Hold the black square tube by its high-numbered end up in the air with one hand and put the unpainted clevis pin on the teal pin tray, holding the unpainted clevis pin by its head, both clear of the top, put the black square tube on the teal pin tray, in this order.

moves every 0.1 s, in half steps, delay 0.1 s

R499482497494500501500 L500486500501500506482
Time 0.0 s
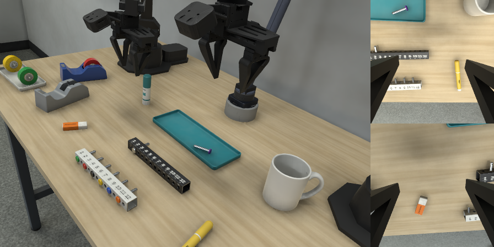C532 R471580439500600502562502422066 L524559381502600500561499421066

L498492499503506507500
L496504495505518511500
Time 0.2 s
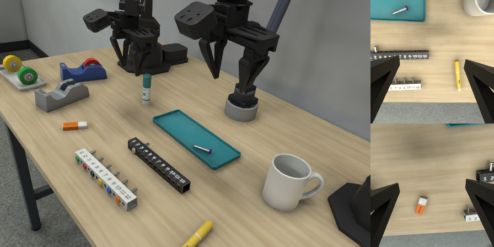C532 R471580439500600502562502422066 L524559381502600500561499421060

L493516493504530515500
L488524489506538519500
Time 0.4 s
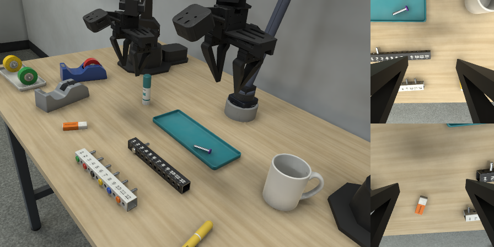C532 R471580439500600502562502422066 L524561381501600500557500418048

L485528490505542521500
L484532491507546522500
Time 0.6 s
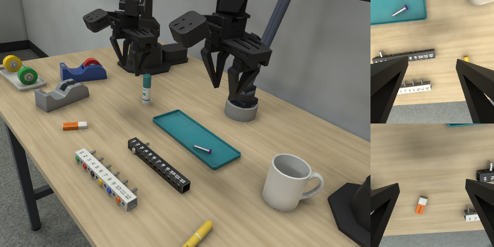C532 R471580439500600502562502422066 L522565380496600502544504410048

L482532490506546523500
L481532489506546523500
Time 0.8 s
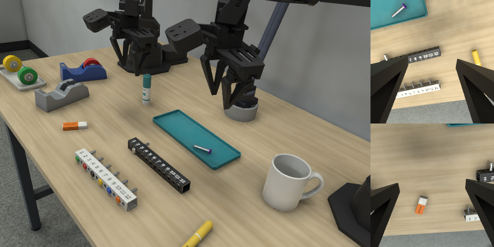C532 R471580439500600502562502422066 L521569380493600504531506405048

L480532486504544522500
L480534486504544522500
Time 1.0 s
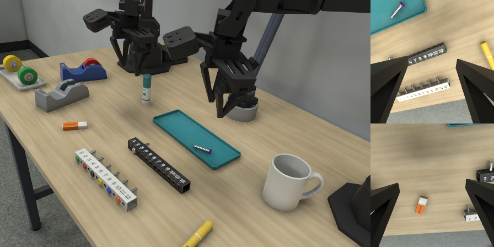C532 R471580439500600502562502422066 L519573379489599507518509402048

L482540487504544522500
L482548490504546519500
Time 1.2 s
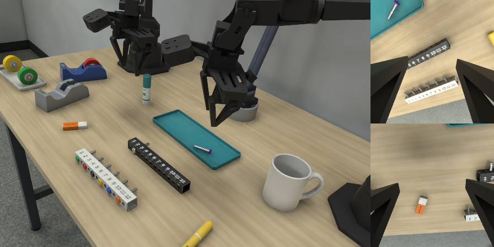C532 R471580439500600502562502422066 L518578378485599509505510401048

L480550491504546519500
L478550490504544519500
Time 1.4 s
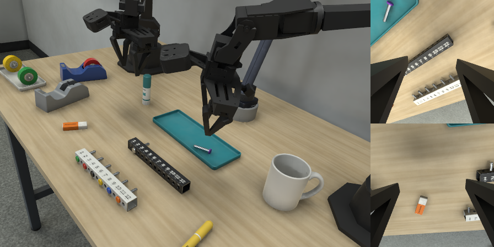C532 R471580439500600502562502422066 L517582378482598512491510401048

L478552490502544521500
L479552488501544520500
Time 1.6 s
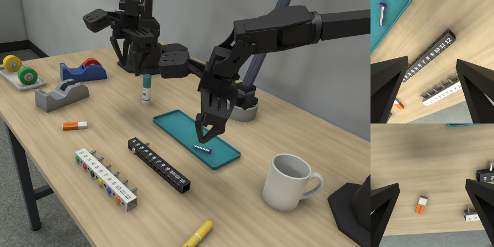C532 R471580439500600502562502422066 L515587377479597515477510403048

L480550491501544520500
L477550494499544519500
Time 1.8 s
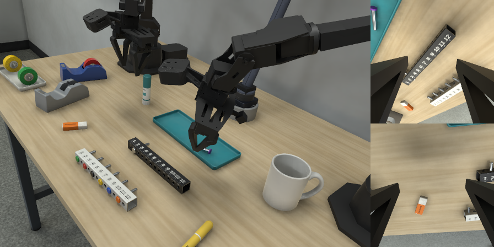C532 R471580439500600502562502422066 L514590377477596517467509406048

L476548496499544519500
L477548498499544519500
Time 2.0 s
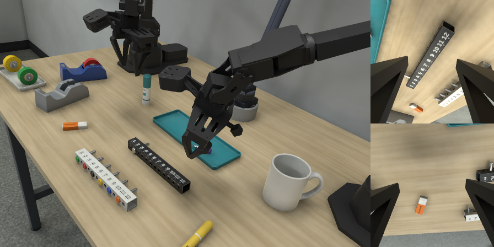C532 R471580439500600502562502422066 L512595376475595520452506413048

L477546501499542519500
L478544504499540516500
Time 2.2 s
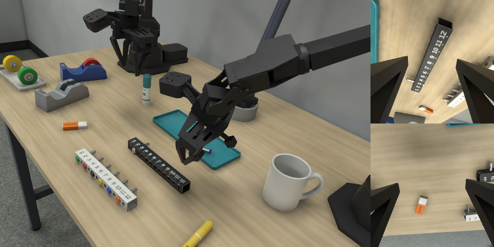C532 R471580439500600502562502422066 L511600377473594523440503420048

L482538505498534513500
L485528504499526512500
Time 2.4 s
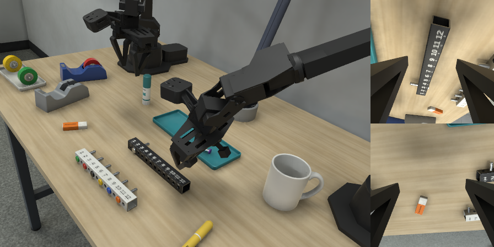C532 R471580439500600502562502422066 L509603377473593526432500427048

L489516502499516509500
hold
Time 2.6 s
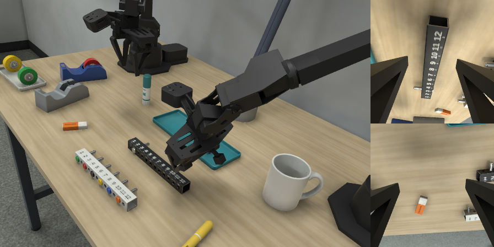C532 R471580439500600502562502422066 L509605378473592527428499431048

hold
hold
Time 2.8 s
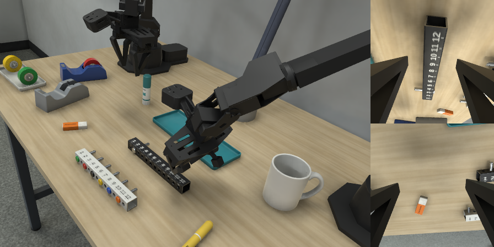C532 R471580439500600502562502422066 L509606378472592527427498432048

L496498499
L493516507501502503500
L491536516501504503500
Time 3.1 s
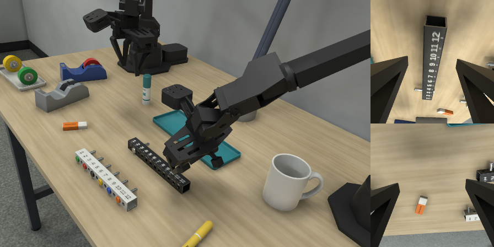C532 R471580439500600502562502422066 L508607378472592527427497432048

L488550521501506503500
L485552526499506504500
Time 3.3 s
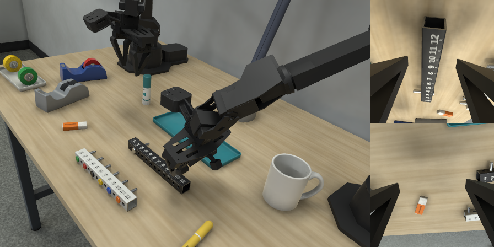C532 R471580439500600502562502422066 L508609378472592527426497432048

L481540524
L477524518498504506500
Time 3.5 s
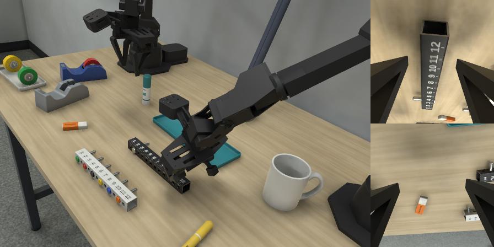C532 R471580439500600502562502422066 L507615380472592527425497434048

L479510512
hold
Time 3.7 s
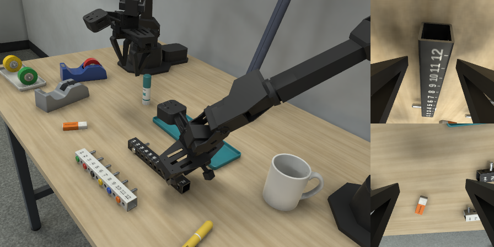C532 R471580439500600502562502422066 L506617381472592527425497434048

L483488507
L485484507501502506460
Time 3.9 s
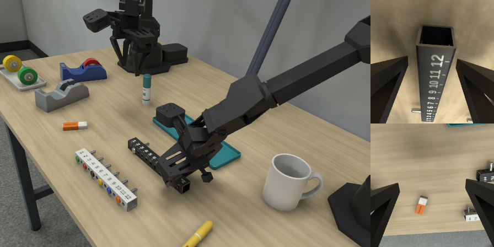C532 R471580439500600502562502422066 L506619381472592527425496434048

L485484507501502506460
L485484507501502506460
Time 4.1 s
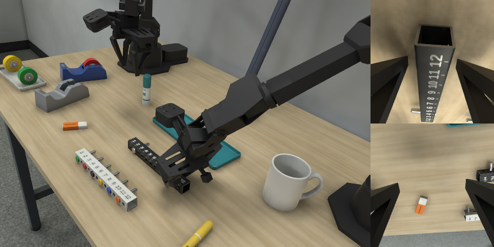C532 R471580439500600502562502422066 L506619381472592527425496434048

L487484505501502506461
hold
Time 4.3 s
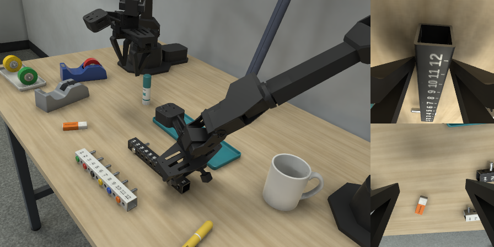C532 R471580439500600502562502422066 L506619381472592527425496434026

hold
hold
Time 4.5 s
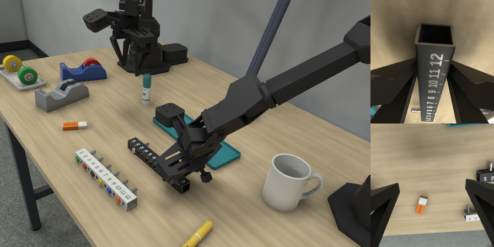C532 R471580439500600502562502422066 L506619381472592527424496435025

hold
R504468483484492501500 L491476506493500514500
R507454469475486505500 L495468507484498523500
R509444455465478508500 L497460508474494533500
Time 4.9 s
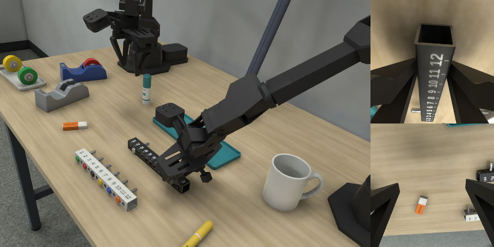C532 R471580438500600501563501422066 L505619381471592525425494435025

R512436448460474509460 L495454507470494540500
R512438448457470509460 L491452506468498543500
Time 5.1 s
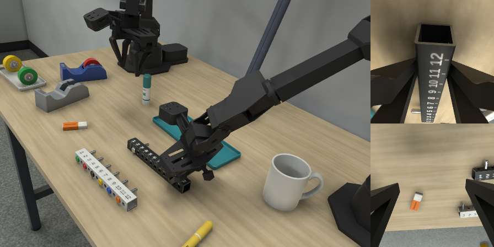C532 R472579435498600495567497426066 L506618381464592518427485433025

R509444448460470509462 L487450505469502544500
R508444450459470510500 L487452508473508542500
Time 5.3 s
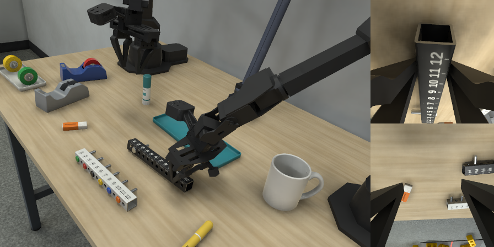C532 R472578433497599488572494431053 L506617381458590511430475433025

R509444452460472509500 L488452511475512539500
R510442454459472510500 L489454512476514535500
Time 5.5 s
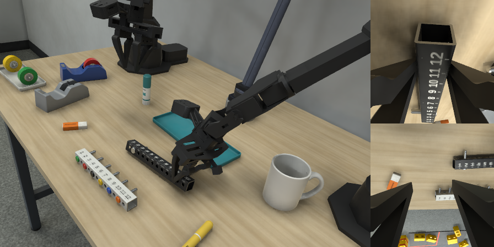C532 R473575428496598479577490437035 L506616381450587503433464435025

R510440454459470510500 L490454510474514531500
R510438454457470509500 L492450509471512531500
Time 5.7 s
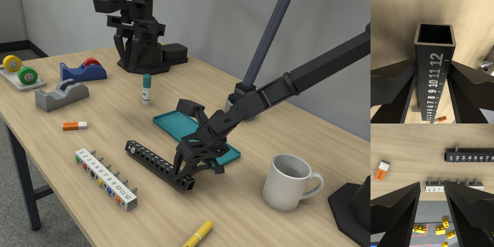C532 R473573424496594468583486446024 L506615381443582498436454439025

R512438455458470508500 L489442505469508534500
R509440455458472508500 L488430499467506540500
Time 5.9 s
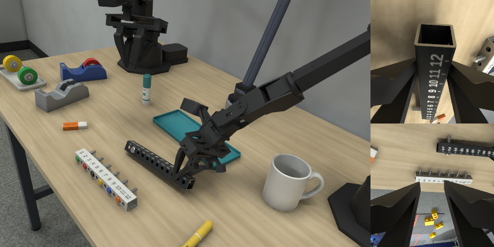C532 R474571420496591459588483455024 L507614382439579493438446444025

R505440455459474510500 L486418493465504547500
R500440454458476512500 L486404485466504549500
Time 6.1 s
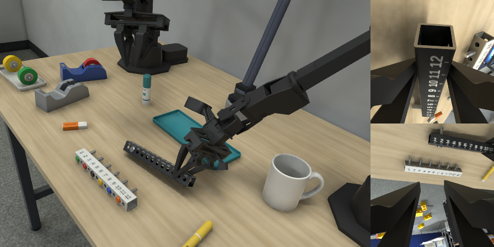C532 R475569417498588452591482462024 L507612381434574488441439447024

R499438453458476512500 L485392480465504551500
R500446451460476511500 L485380473465504551500
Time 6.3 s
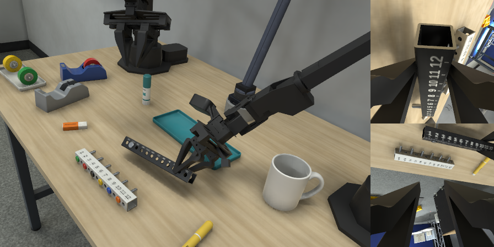C532 R475567412499582443594482472024 L506606379425563480450426456025

R501456450462478513500 L484372467466502549500
R501458452462478513500 L486364456466500549500
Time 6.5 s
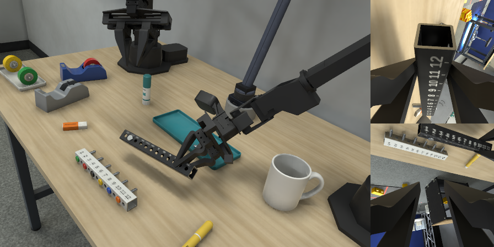C532 R476564408501576435597483481024 L505600377418552475458417464025

R503462451461478514500 L489356449464498548500
R501464450461480517500 L493350439463494547500
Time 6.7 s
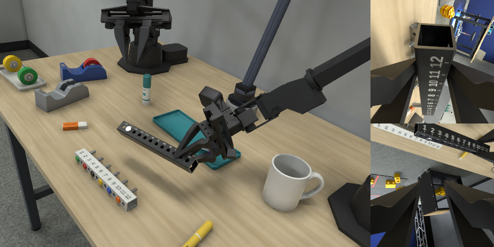C532 R476562405503570429598485489024 L505592374413540471467409473025

R498460450461482517500 L493344432462490544500
R500452451461484517500 L491340435464488545500
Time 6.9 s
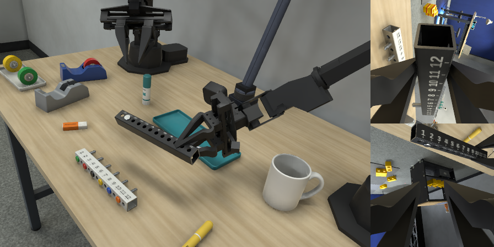C532 R477561402504565424599488495024 L504585371410531468474405480025

R500446454463486515500 L492340445468488543500
R501448460469490513500 L491356457473490539500
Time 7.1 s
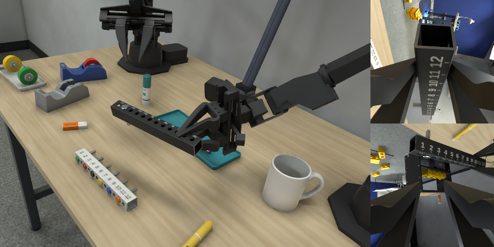C532 R477558397505556417600494502024 L504574365409516462486401492025

R502452470474492509500 L494376467479492534500
R500456478481496506500 L496404478487494525500
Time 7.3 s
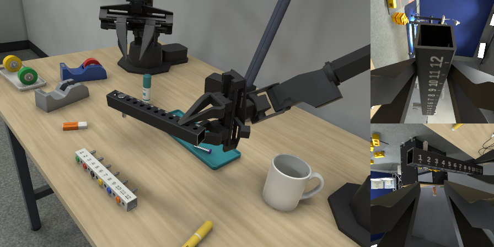C532 R478557395506551414600498505024 L503566361409507459493400500025

hold
hold
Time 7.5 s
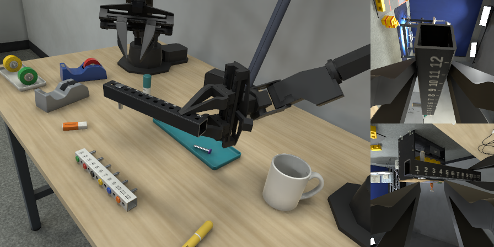C532 R478556394506548413600499507024 L503563360409503458496400503025

L498450496500498514500
hold
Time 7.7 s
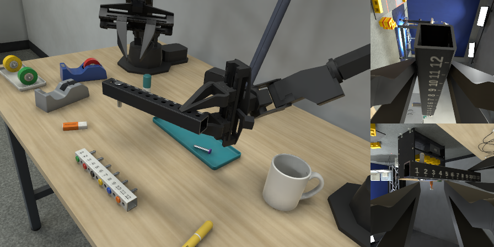C532 R478555393506548412600500507024 L503561360410501457497400504025

hold
hold
hold
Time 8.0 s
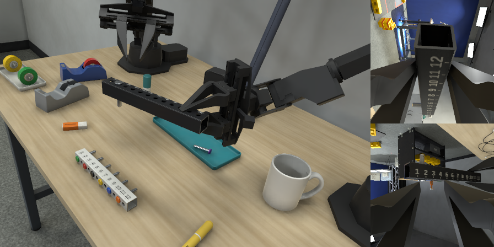C532 R478555393506548412600500507024 L503561360410501457497400504025

R491472472494502498500
R483474447496504495500
R479474425497504493500
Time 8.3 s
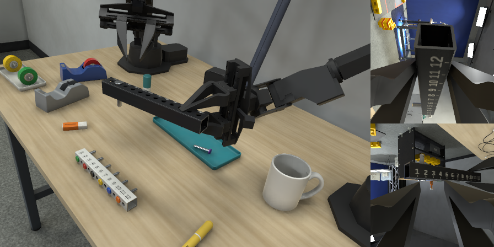C532 R478555392506547412600500507024 L503561360410501457497400504025

R476472412497506493500
R476470415495504494500
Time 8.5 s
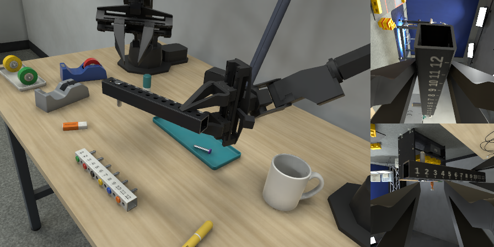C532 R477556386506549413600497506024 L503561360410501457497400504025

R480470423495504494500
R483468437
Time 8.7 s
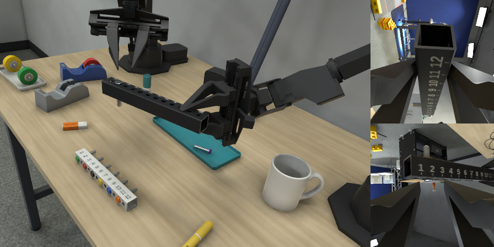C532 R475556379506549413600496505024 L503561360410501457497400504025

R487466452
R490466469
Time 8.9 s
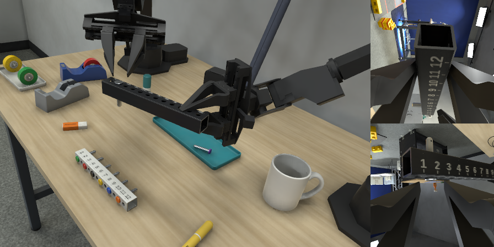C532 R474556375506549413600495504024 L503561360410501457497400504025

hold
hold
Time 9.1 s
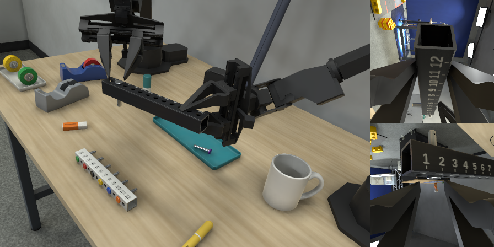C532 R474556372506549413600495504024 L503561360410501457497400504025

hold
R502478501494500498500
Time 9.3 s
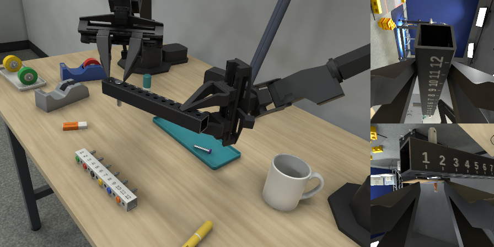C532 R474556371506549413600495504024 L503561360410501457497400504025

R508488503496500499500
R509490504
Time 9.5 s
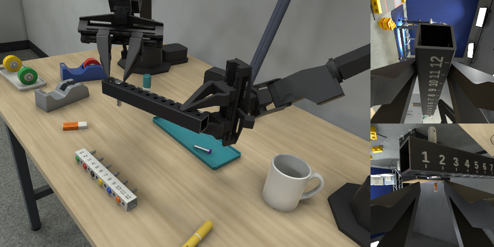C532 R474556371506549413600495504024 L503561360410501457497400504025

R511484505
hold
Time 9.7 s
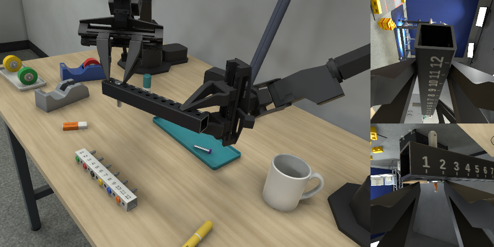C532 R474558371506549413600495504024 L503561360410501457497400505025

R513472506
hold
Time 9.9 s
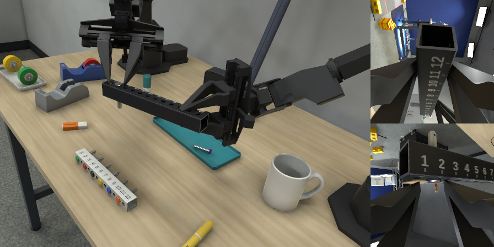C532 R474558371506549413600495504024 L503561360410501457497400505025

R511468505
hold
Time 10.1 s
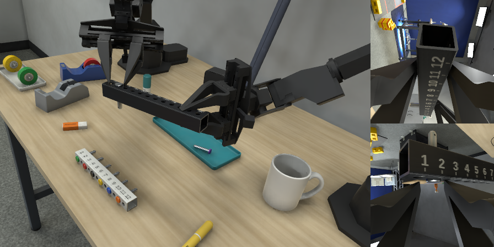C532 R474558371506550413600495504024 L503561360410501457497400505025

R511468505493498500476
hold
hold
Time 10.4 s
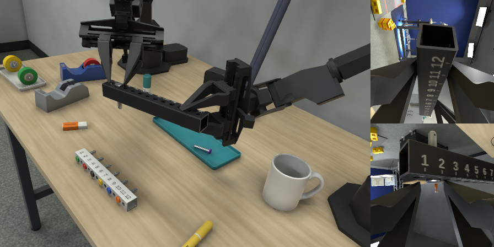C532 R474558371506550413600495504018 L503561360410501457497400505025

hold
hold
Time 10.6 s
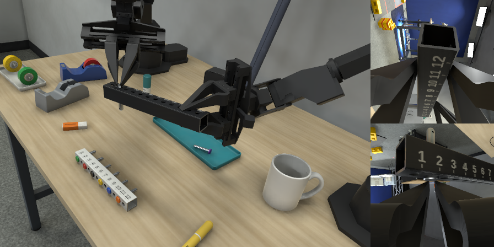C532 R475559371506549413600495504001 L503561360410501457497400505026

hold
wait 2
R504452508487500501524
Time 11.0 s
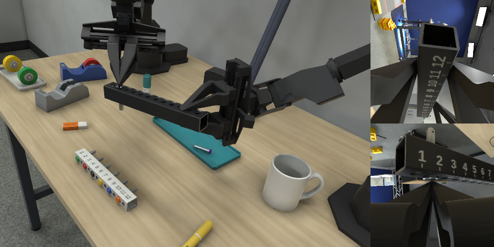C532 R475559371506549413600495504000 L503561360410501457497400505026

R505442511478502500500
R506436512474502499500
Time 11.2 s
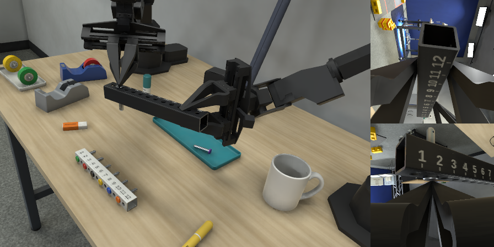C532 R475559371506548412600495504008 L503561360410501457497400505026

R507432515470504498500
R506428516470504498500
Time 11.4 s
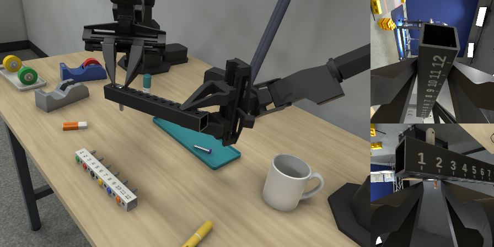C532 R475559372505544410600495503024 L503561360410501457497400505026

R506430516471502499500
R507432515474502499500
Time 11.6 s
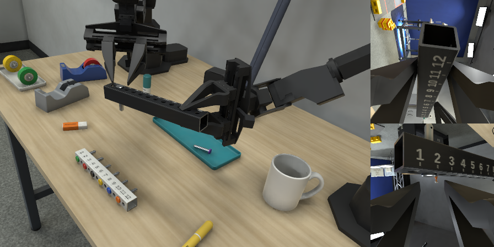C532 R475558372504539408600495502024 L503561360410501457497400505026

R504436512478500500500
R505438511481500499500
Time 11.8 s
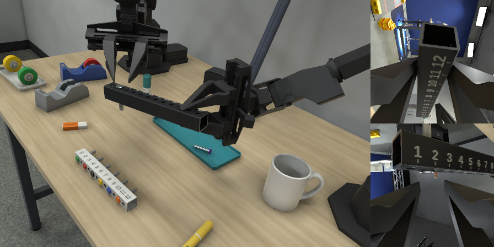C532 R475557373504536407600495502024 L503561360410501457497400505026

hold
hold
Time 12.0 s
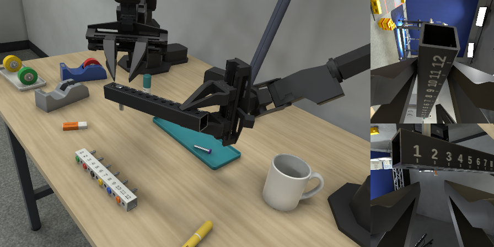C532 R475557373504534406600494502024 L503561360410501457497400505026

R502446508488500499500
R497450508488502499500
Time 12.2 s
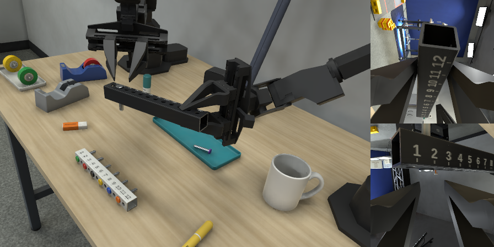C532 R475557373504534406600494502024 L503561360410501457497400505026

R492454509
R487456508487502501500
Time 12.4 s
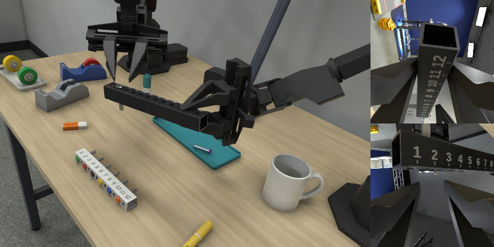C532 R475557373503533406600494502024 L503561360410501457497400505026

R487454508487502501500
R487452508
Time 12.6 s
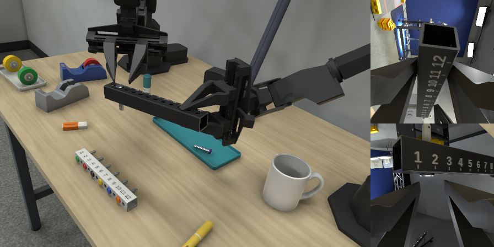C532 R475558373503533406600494502024 L503561360410501457497400505026

R488448506
R490446508488502499500
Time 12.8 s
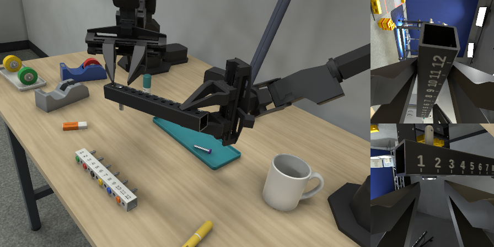C532 R474559373503533405600495501024 L503561360410501457497400505026

hold
hold
hold
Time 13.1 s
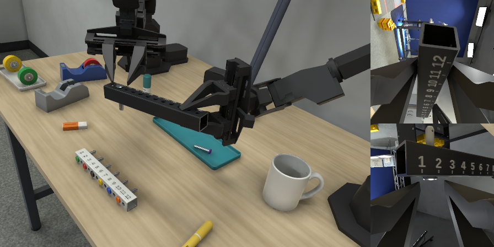C532 R474559373503532405600494501024 L503561360410501457497400505026

R491448506488504496500
R490450508487504494500
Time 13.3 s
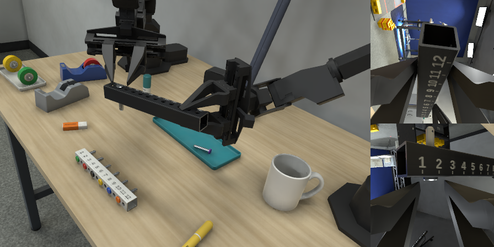C532 R474559373503532405600494501024 L503561360410501457497400505026

R490452508488504492500
R492454509490504493500
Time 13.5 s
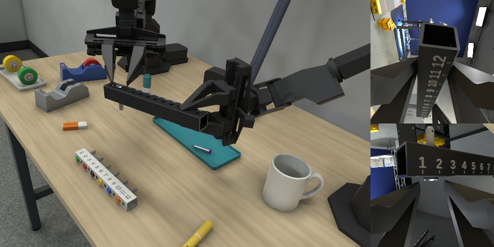C532 R474559373503531405600492500024 L503561360410501457497400505026

R493450507490504493500
hold
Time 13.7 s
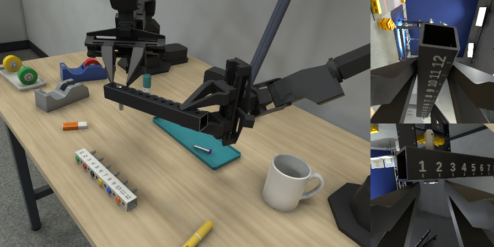C532 R474560373503531405600490500024 L503561360410501457497400505026

hold
hold
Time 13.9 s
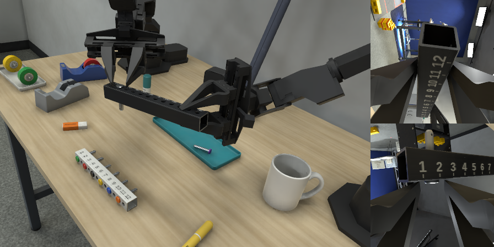C532 R474560373502531405599489499024 L503561360410501457497400505026

hold
R495450507491502499476
hold
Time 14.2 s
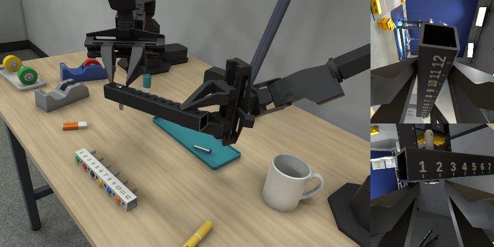C532 R474560373502531405599489499024 L503561360410501457497400505026

hold
R497450508490500500500
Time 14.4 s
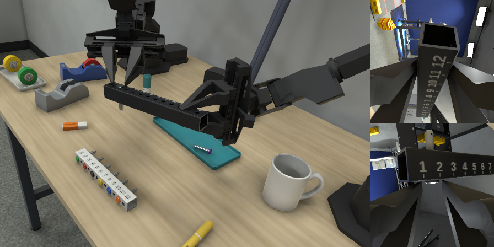C532 R474560373502531405599489498015 L503561360410501457497400505026

hold
hold
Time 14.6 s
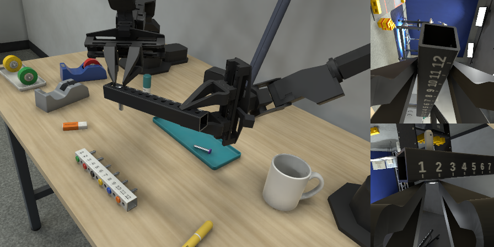C532 R474560373502531405599489499013 L503561360410501457497400505026

R495450507
hold
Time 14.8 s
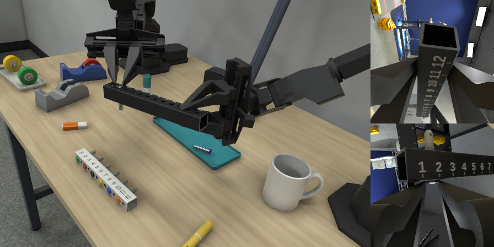C532 R474559373502531405599489499013 L503561360410501457497400505026

hold
R494430508488502499500
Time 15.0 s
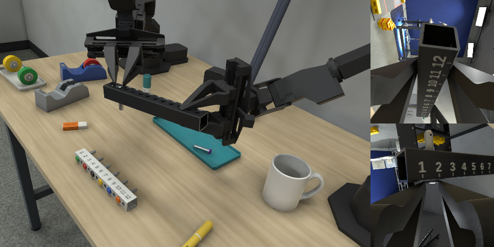C532 R474559373502531405599489499013 L503561360410501457497400505026

R493410510487502501500
R492392509
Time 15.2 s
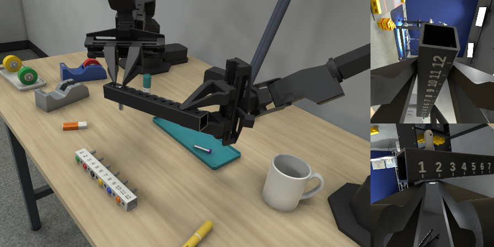C532 R474559373502531405599488498013 L503561360410501457497400505026

R490374510
R489360512
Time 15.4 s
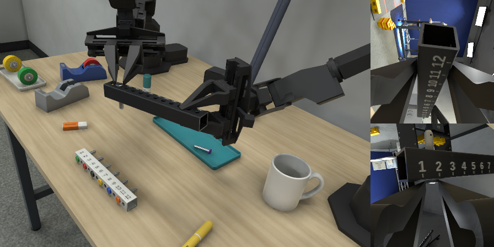C532 R474557374502532405599489498013 L503561360410500457497400505025

R489358512486500500500
R489360512
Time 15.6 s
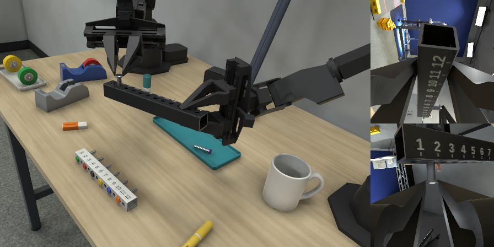C532 R473553374502532405599489498013 L503561360410500457497400505025

R488366514
R491384513486500500500
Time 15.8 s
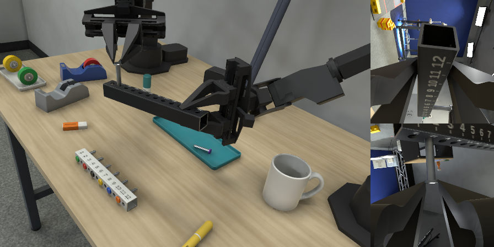C532 R473548374502531405599489498013 L503561360410500457497400505025

hold
hold
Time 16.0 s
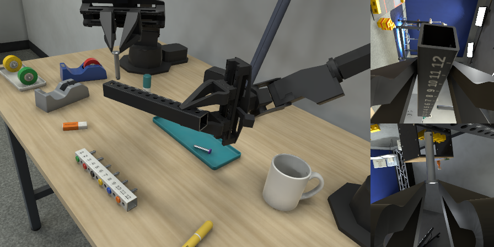C532 R473543374502531405599489499013 L503561360410500457497400505025

hold
R511420527495496504500
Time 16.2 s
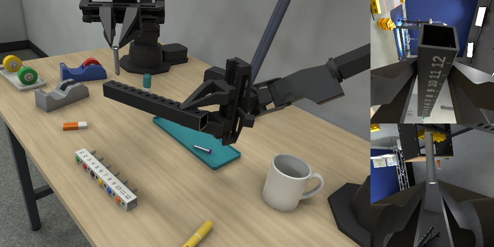C532 R473543374502531405599489499013 L503561360410500457497400505025

R528414541504492508500
R543414564516486511500
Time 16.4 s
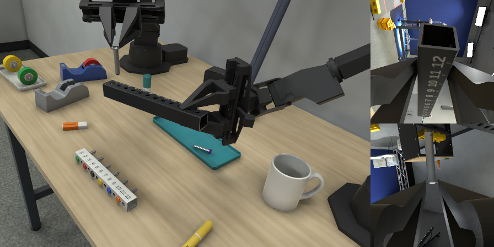C532 R473543374502532405599489499013 L503561360410500457497400505025

R559426580523482513500
R566460587529480515500
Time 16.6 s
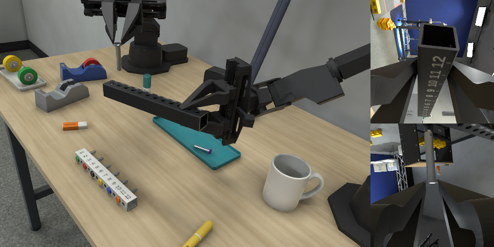C532 R474541377503539408600492500013 L503561360410500457497400505025

R564496583533480516500
R558530582537480516500
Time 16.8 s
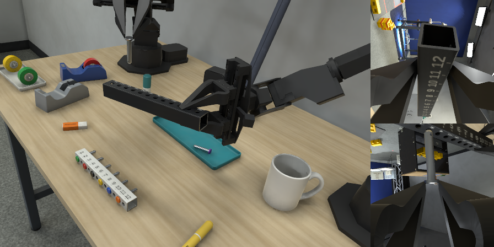C532 R479540383507547412600495505013 L503561360410500457497400505025

R555554579539480517500
R550566571539480517500
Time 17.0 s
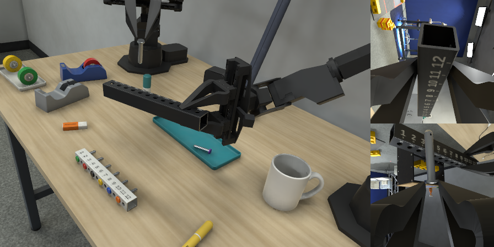C532 R485547390509561421599499511013 L503560360410500457497400505025

R548572565539480517500
R548574565540480516500
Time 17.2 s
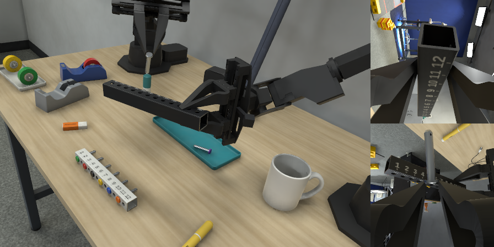C532 R488555395510571430599502516013 L503560360410500457497400505025

R549580566542480517500
R551590567545478516500
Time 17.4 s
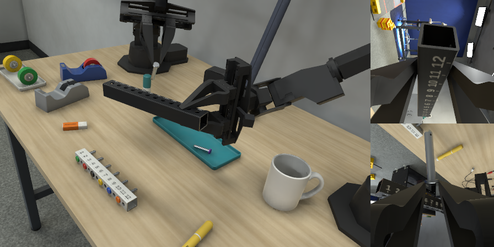C532 R491561400510578439598504521013 L503560360410500457497400505025

R552590565545478516500
R550588564545478516500
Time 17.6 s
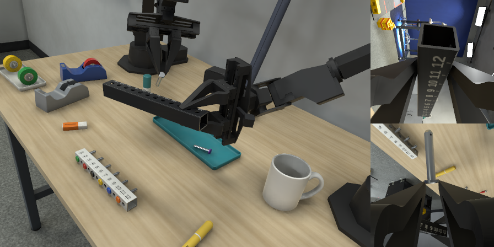C532 R495569405509586450596505527013 L503560360410500457497400505025

R549584563543478518500
R550580561543478518500
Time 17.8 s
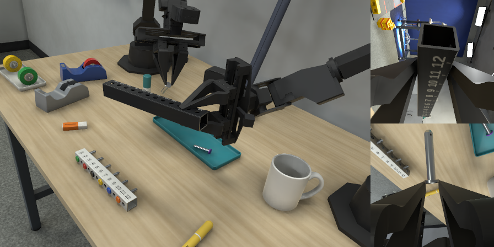C532 R499577410508592462594505533013 L503560360410500457497400505025

R551576560541478519500
R552574555541478519500
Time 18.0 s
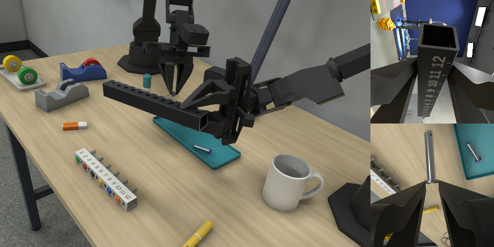C532 R502586415505597475592505539013 L503560360410500457497400505025

R548574550539478517500
R539578542537480516500
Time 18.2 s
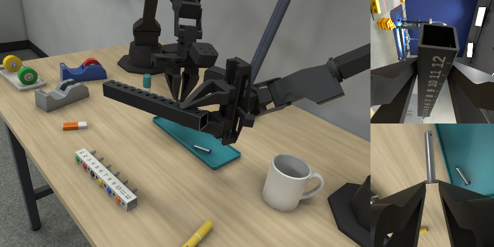C532 R505591419502599485590505543013 L503560360410500457497400505025

R527576531534482514500
R516562519528484512500
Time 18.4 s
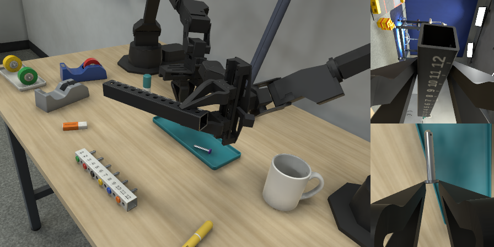C532 R509601424497600500587503550013 L503560360410500457497400505025

R510544507521488508500
R506520499
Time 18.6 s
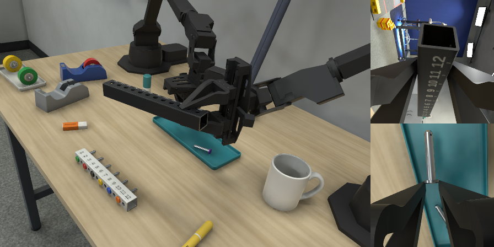C532 R510607427493599509584501554013 L503560360410500457497400505025

hold
hold
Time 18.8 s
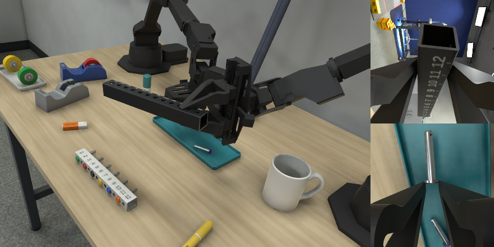C532 R510610427491599513584500555013 L503560360410500457497400505025

hold
R505500493496496499500
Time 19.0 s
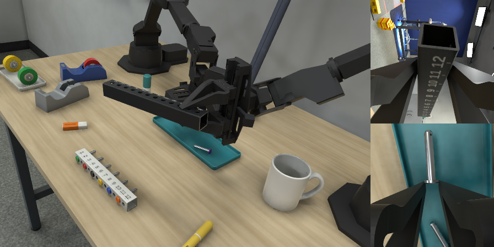C532 R510611427491599514583500555013 L503560360410500457497400505025

R502518497
R503528499497496501500
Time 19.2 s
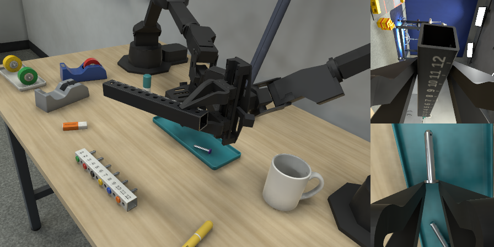C532 R510612427491599513583500556013 L503560360410500457497400505025

R502528501
R503518499
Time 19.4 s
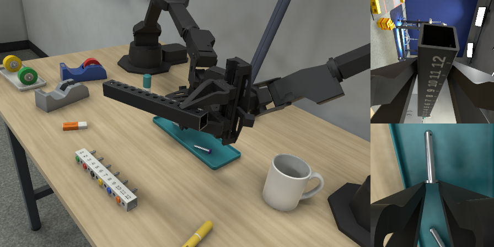C532 R509615427491599513583500556013 L503560360410500457497400505025

R502510497497496501500
hold
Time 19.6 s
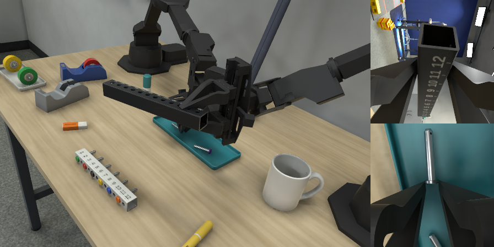C532 R509617427491599513583500556013 L503560360410500457497400505025

hold
R502500497498498499510
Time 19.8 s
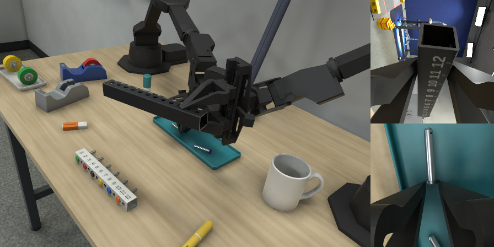C532 R509617427490599513582501557013 L503560360410500457498400505025

R502500497498498499508
hold
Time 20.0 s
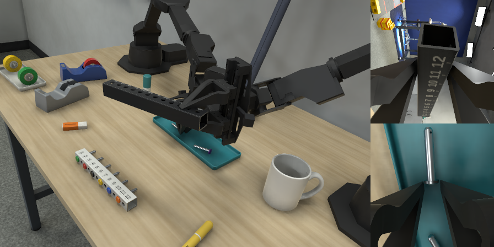C532 R509618427490599513582501557021 L503560360410500457498400505025

hold
hold
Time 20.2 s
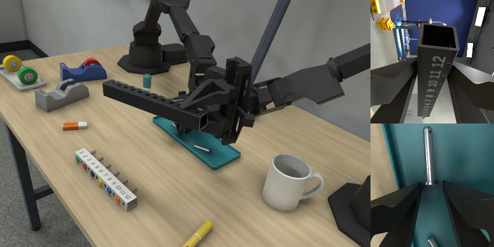C532 R509618427490599513582501557021 L503560360410500457498400505025

hold
R504450491494498498500
R503410485491498496500 L499464502503500509500
R489378502491500496500 L504478522508506503500
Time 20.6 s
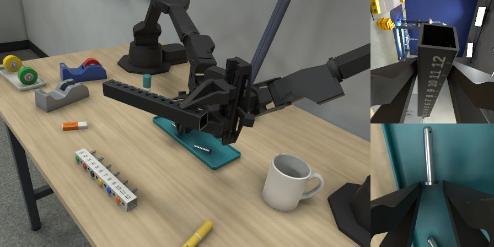C532 R509618427490599513582500557021 L503560360410500457498400505025

R471358521490502498500 L509492550515512493500
R450360548490504498500 L512498584520520485500
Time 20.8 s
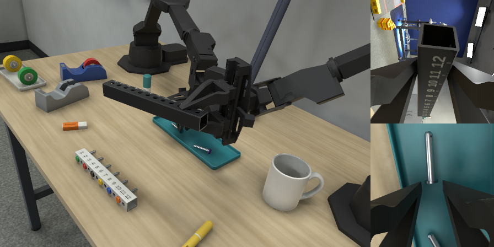C532 R509614428490598515582500557021 L503561360410501457497400504025

R431380574491506499540 L514500607525524481500
R421400593491506499540 L515506615526526479500
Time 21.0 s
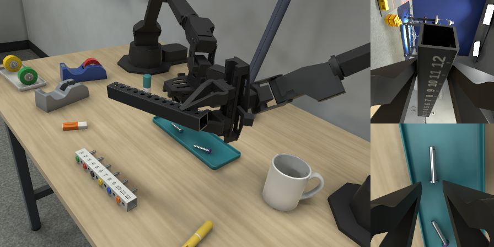C532 R507604431490599513582501557021 L504563364409508460491400500025

R418412604490504498540 L513512614528526478500
R420424605491504499540 L511530610525526474500
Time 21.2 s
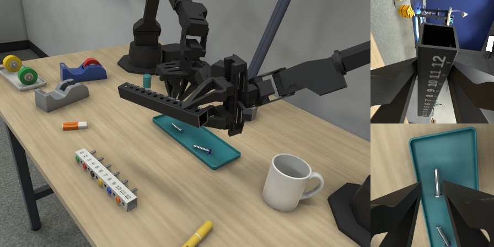C532 R499596440490599513584501555021 L506568375407521469480402494025

R423432597492504497540 L509548606523526470500
R434444581494504498540 L509558603523524467500
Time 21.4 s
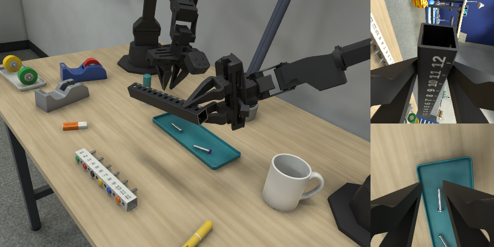C532 R493592448491599512584501554025 L507573383408531477470405490025

R449452562496502499536 L513564601521524466500
R468464539 L513560601520526465500
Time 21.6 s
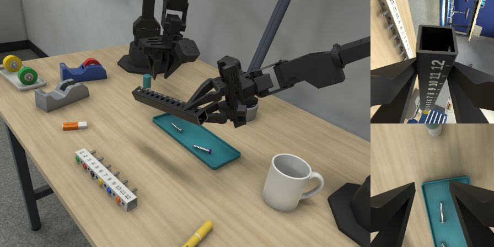C532 R488589455491599512585501553043 L509579390411542485459409488024

L511558600518526467500
L510554594517526468500
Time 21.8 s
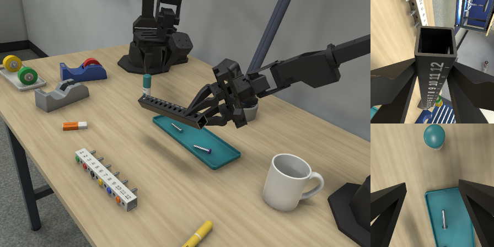C532 R486587458491599512585501553061 L510586397415552492449415488025

L507548588517522473500
R494482501 L505536577515520479500
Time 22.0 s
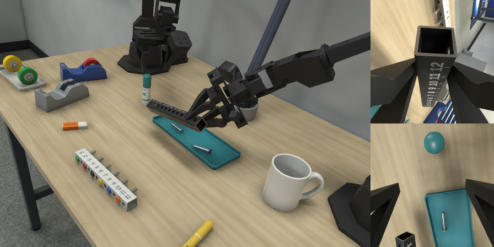C532 R486587458491599512585501553065 L512592404421561500439421489025

L500524563513514485500
L495506545510510492500
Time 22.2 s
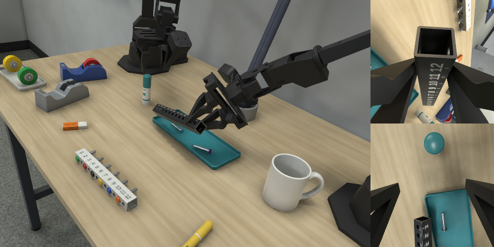C532 R486587458491599513585501553065 L513597409426567505433426491025

hold
hold
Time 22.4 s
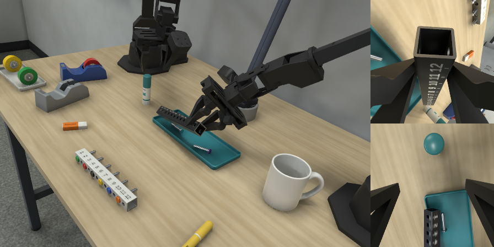C532 R486587459491599513585501553065 L514600411429569508430429491025

hold
L510476517512500501500
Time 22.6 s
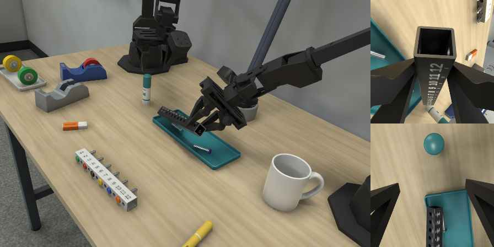C532 R486587459491599513585501553065 L514600411429570508430429491025

L530478521519496494500
L544482524528492488500
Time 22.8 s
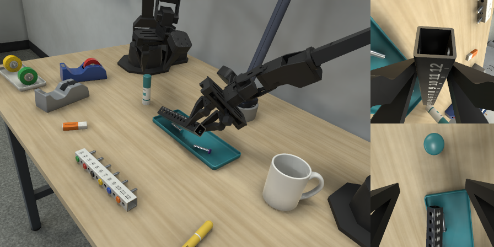C532 R486587459491599513585501553065 L514600412430571509429431489025

L549488527534488482500
L543502525535484478500
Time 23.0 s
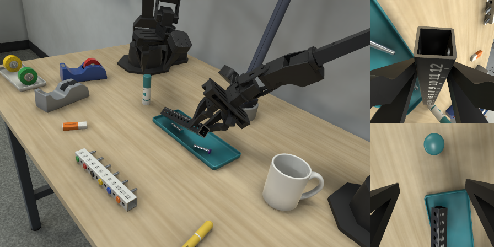C532 R486587459491599513585501553065 L518601413433574511426435484025

L536516522534480475500
L530520521534476475500
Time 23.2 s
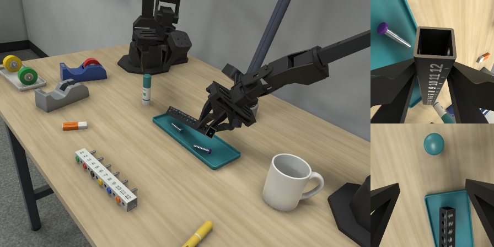C532 R486587459491599513585501553065 L522604414438577514422442475025

L527520521534476475500
L525522520533476474500
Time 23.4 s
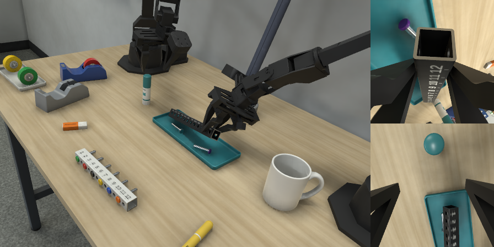C532 R486587459491599513585501553065 L524605415442580517420448468024

L524520519533476474500
L521522515532476471500
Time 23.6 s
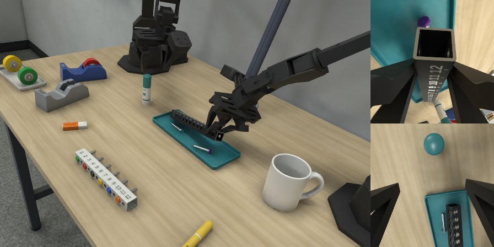C532 R486587459491599513585501553065 L527608417448583521419460457025

L519522511532478471500
L514522505533480474500
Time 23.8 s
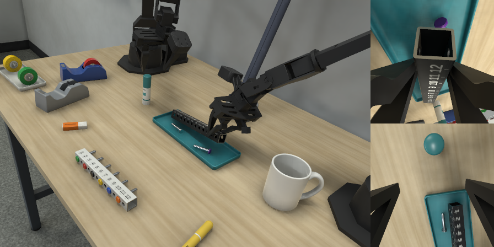C532 R486587459491599513585501553065 L529610418453585525419470450025

L509522501532482478500
L506522502529486483500
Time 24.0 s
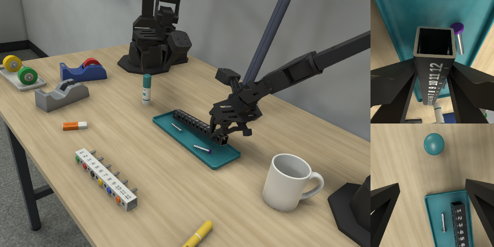C532 R486587459491599513585501553065 L530612419458586529419480445025

L502522501527488489500
L500520500521492495500
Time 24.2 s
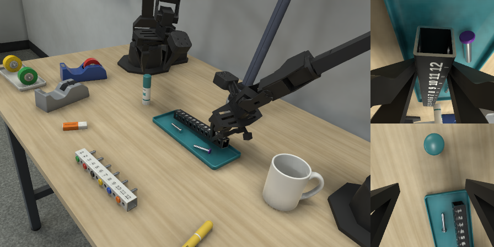C532 R486587459491599513585501553065 L531614418461586533420486442025

L498516496517492500500
L495512494
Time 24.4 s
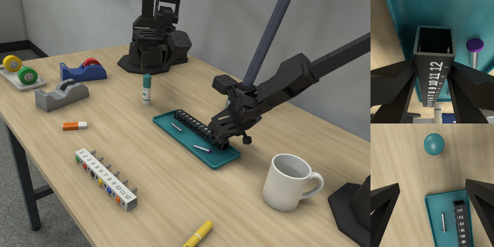C532 R486587459491599513585501553065 L531616419462585538420491441024

L496508492
L494506491504492501500
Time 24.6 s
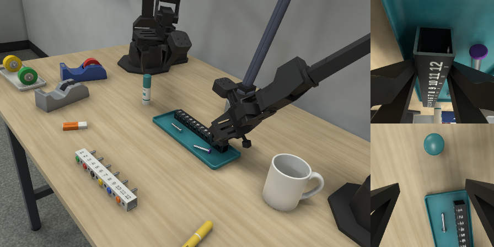C532 R486587459491599513585501553065 L531617419462583541420493440025

hold
hold
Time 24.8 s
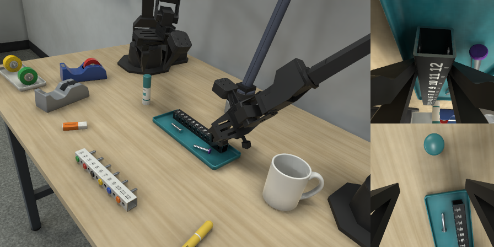C532 R486587459491599513585501553065 L531617419461583541421493439025

hold
L497504493500498500510
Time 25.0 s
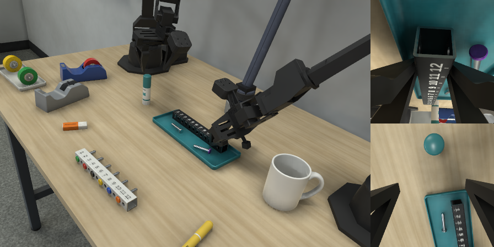C532 R486587459491599513585501553065 L531617419461582541421493438025

L497504493500498500507
hold
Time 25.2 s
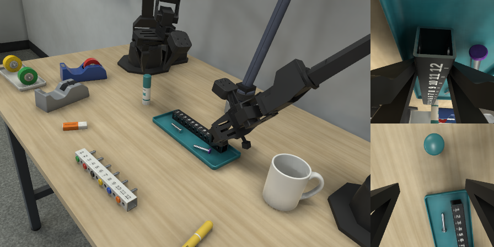C532 R486587459491599513585501553065 L531617419461582541421493438025

hold
L500480493501500503500
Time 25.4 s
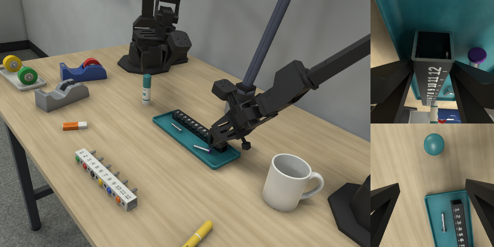C532 R486587459491599513585501553065 L531618418461582541422494438032

L505442486504500505500
L512406476507502507500
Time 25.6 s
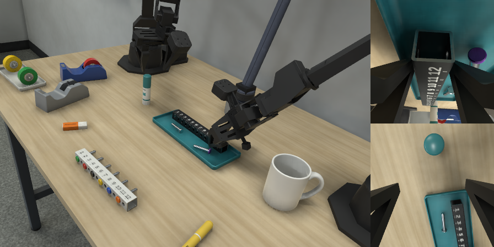C532 R486587459491599513585501553065 L531618418461582541422494438032

L517376468510502510500
L524372458508502510534
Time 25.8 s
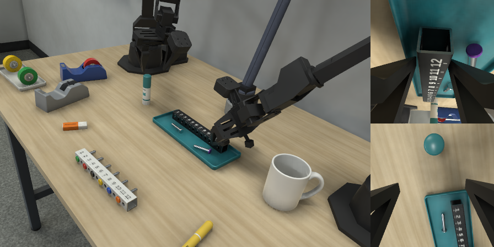C532 R486587459491599513585501553065 L533611417461581543422495438032

L531378451
L530390453
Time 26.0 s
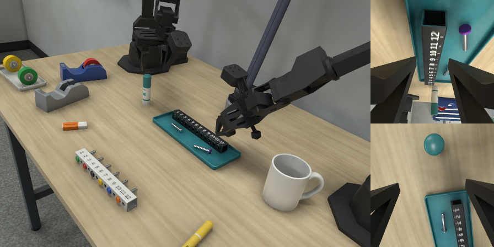C532 R486587459491599513585501553065 L535602414460580545422495438039

L521402459501500506500
L510424468500498507500
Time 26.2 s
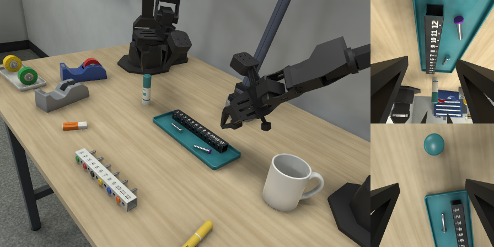C532 R486587459491599513585501553065 L538594410459579545421495438057

L500444483
hold
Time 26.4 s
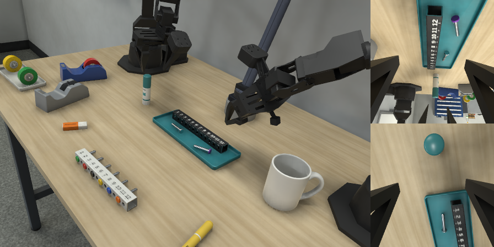C532 R486587459491599513585501553065 L540590407460580544421495438066

hold
hold
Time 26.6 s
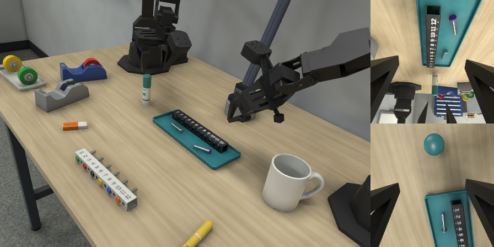C532 R486587459491599513585501553065 L540589407459580544422494438066

hold
hold
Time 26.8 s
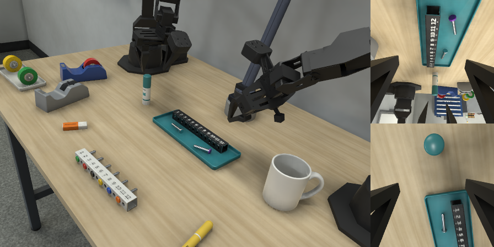C532 R486587459491599513585501553065 L540589407459580544421494438066

hold
hold
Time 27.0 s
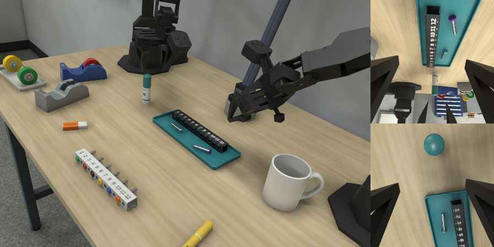C532 R486587459491599513585501553065 L540589407459580544421494438066

hold
hold
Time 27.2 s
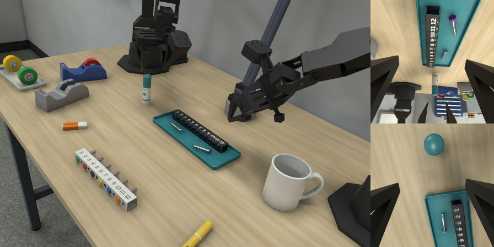C532 R486587459491599513585501553065 L540589407459580544421494438066

hold
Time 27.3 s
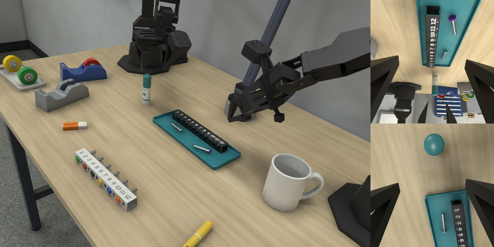C532 R486587459491599513585501553065 L540589407459580544421494438066

hold
hold
hold
hold
hold
hold
hold
hold
hold
hold
hold
hold
hold
hold
hold
hold
hold
hold
hold
hold
hold
hold
hold
hold
hold
hold
hold
hold
hold
hold
hold
hold
hold
hold
hold
hold
hold
hold
hold
hold
hold
hold
hold
L490478500
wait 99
done
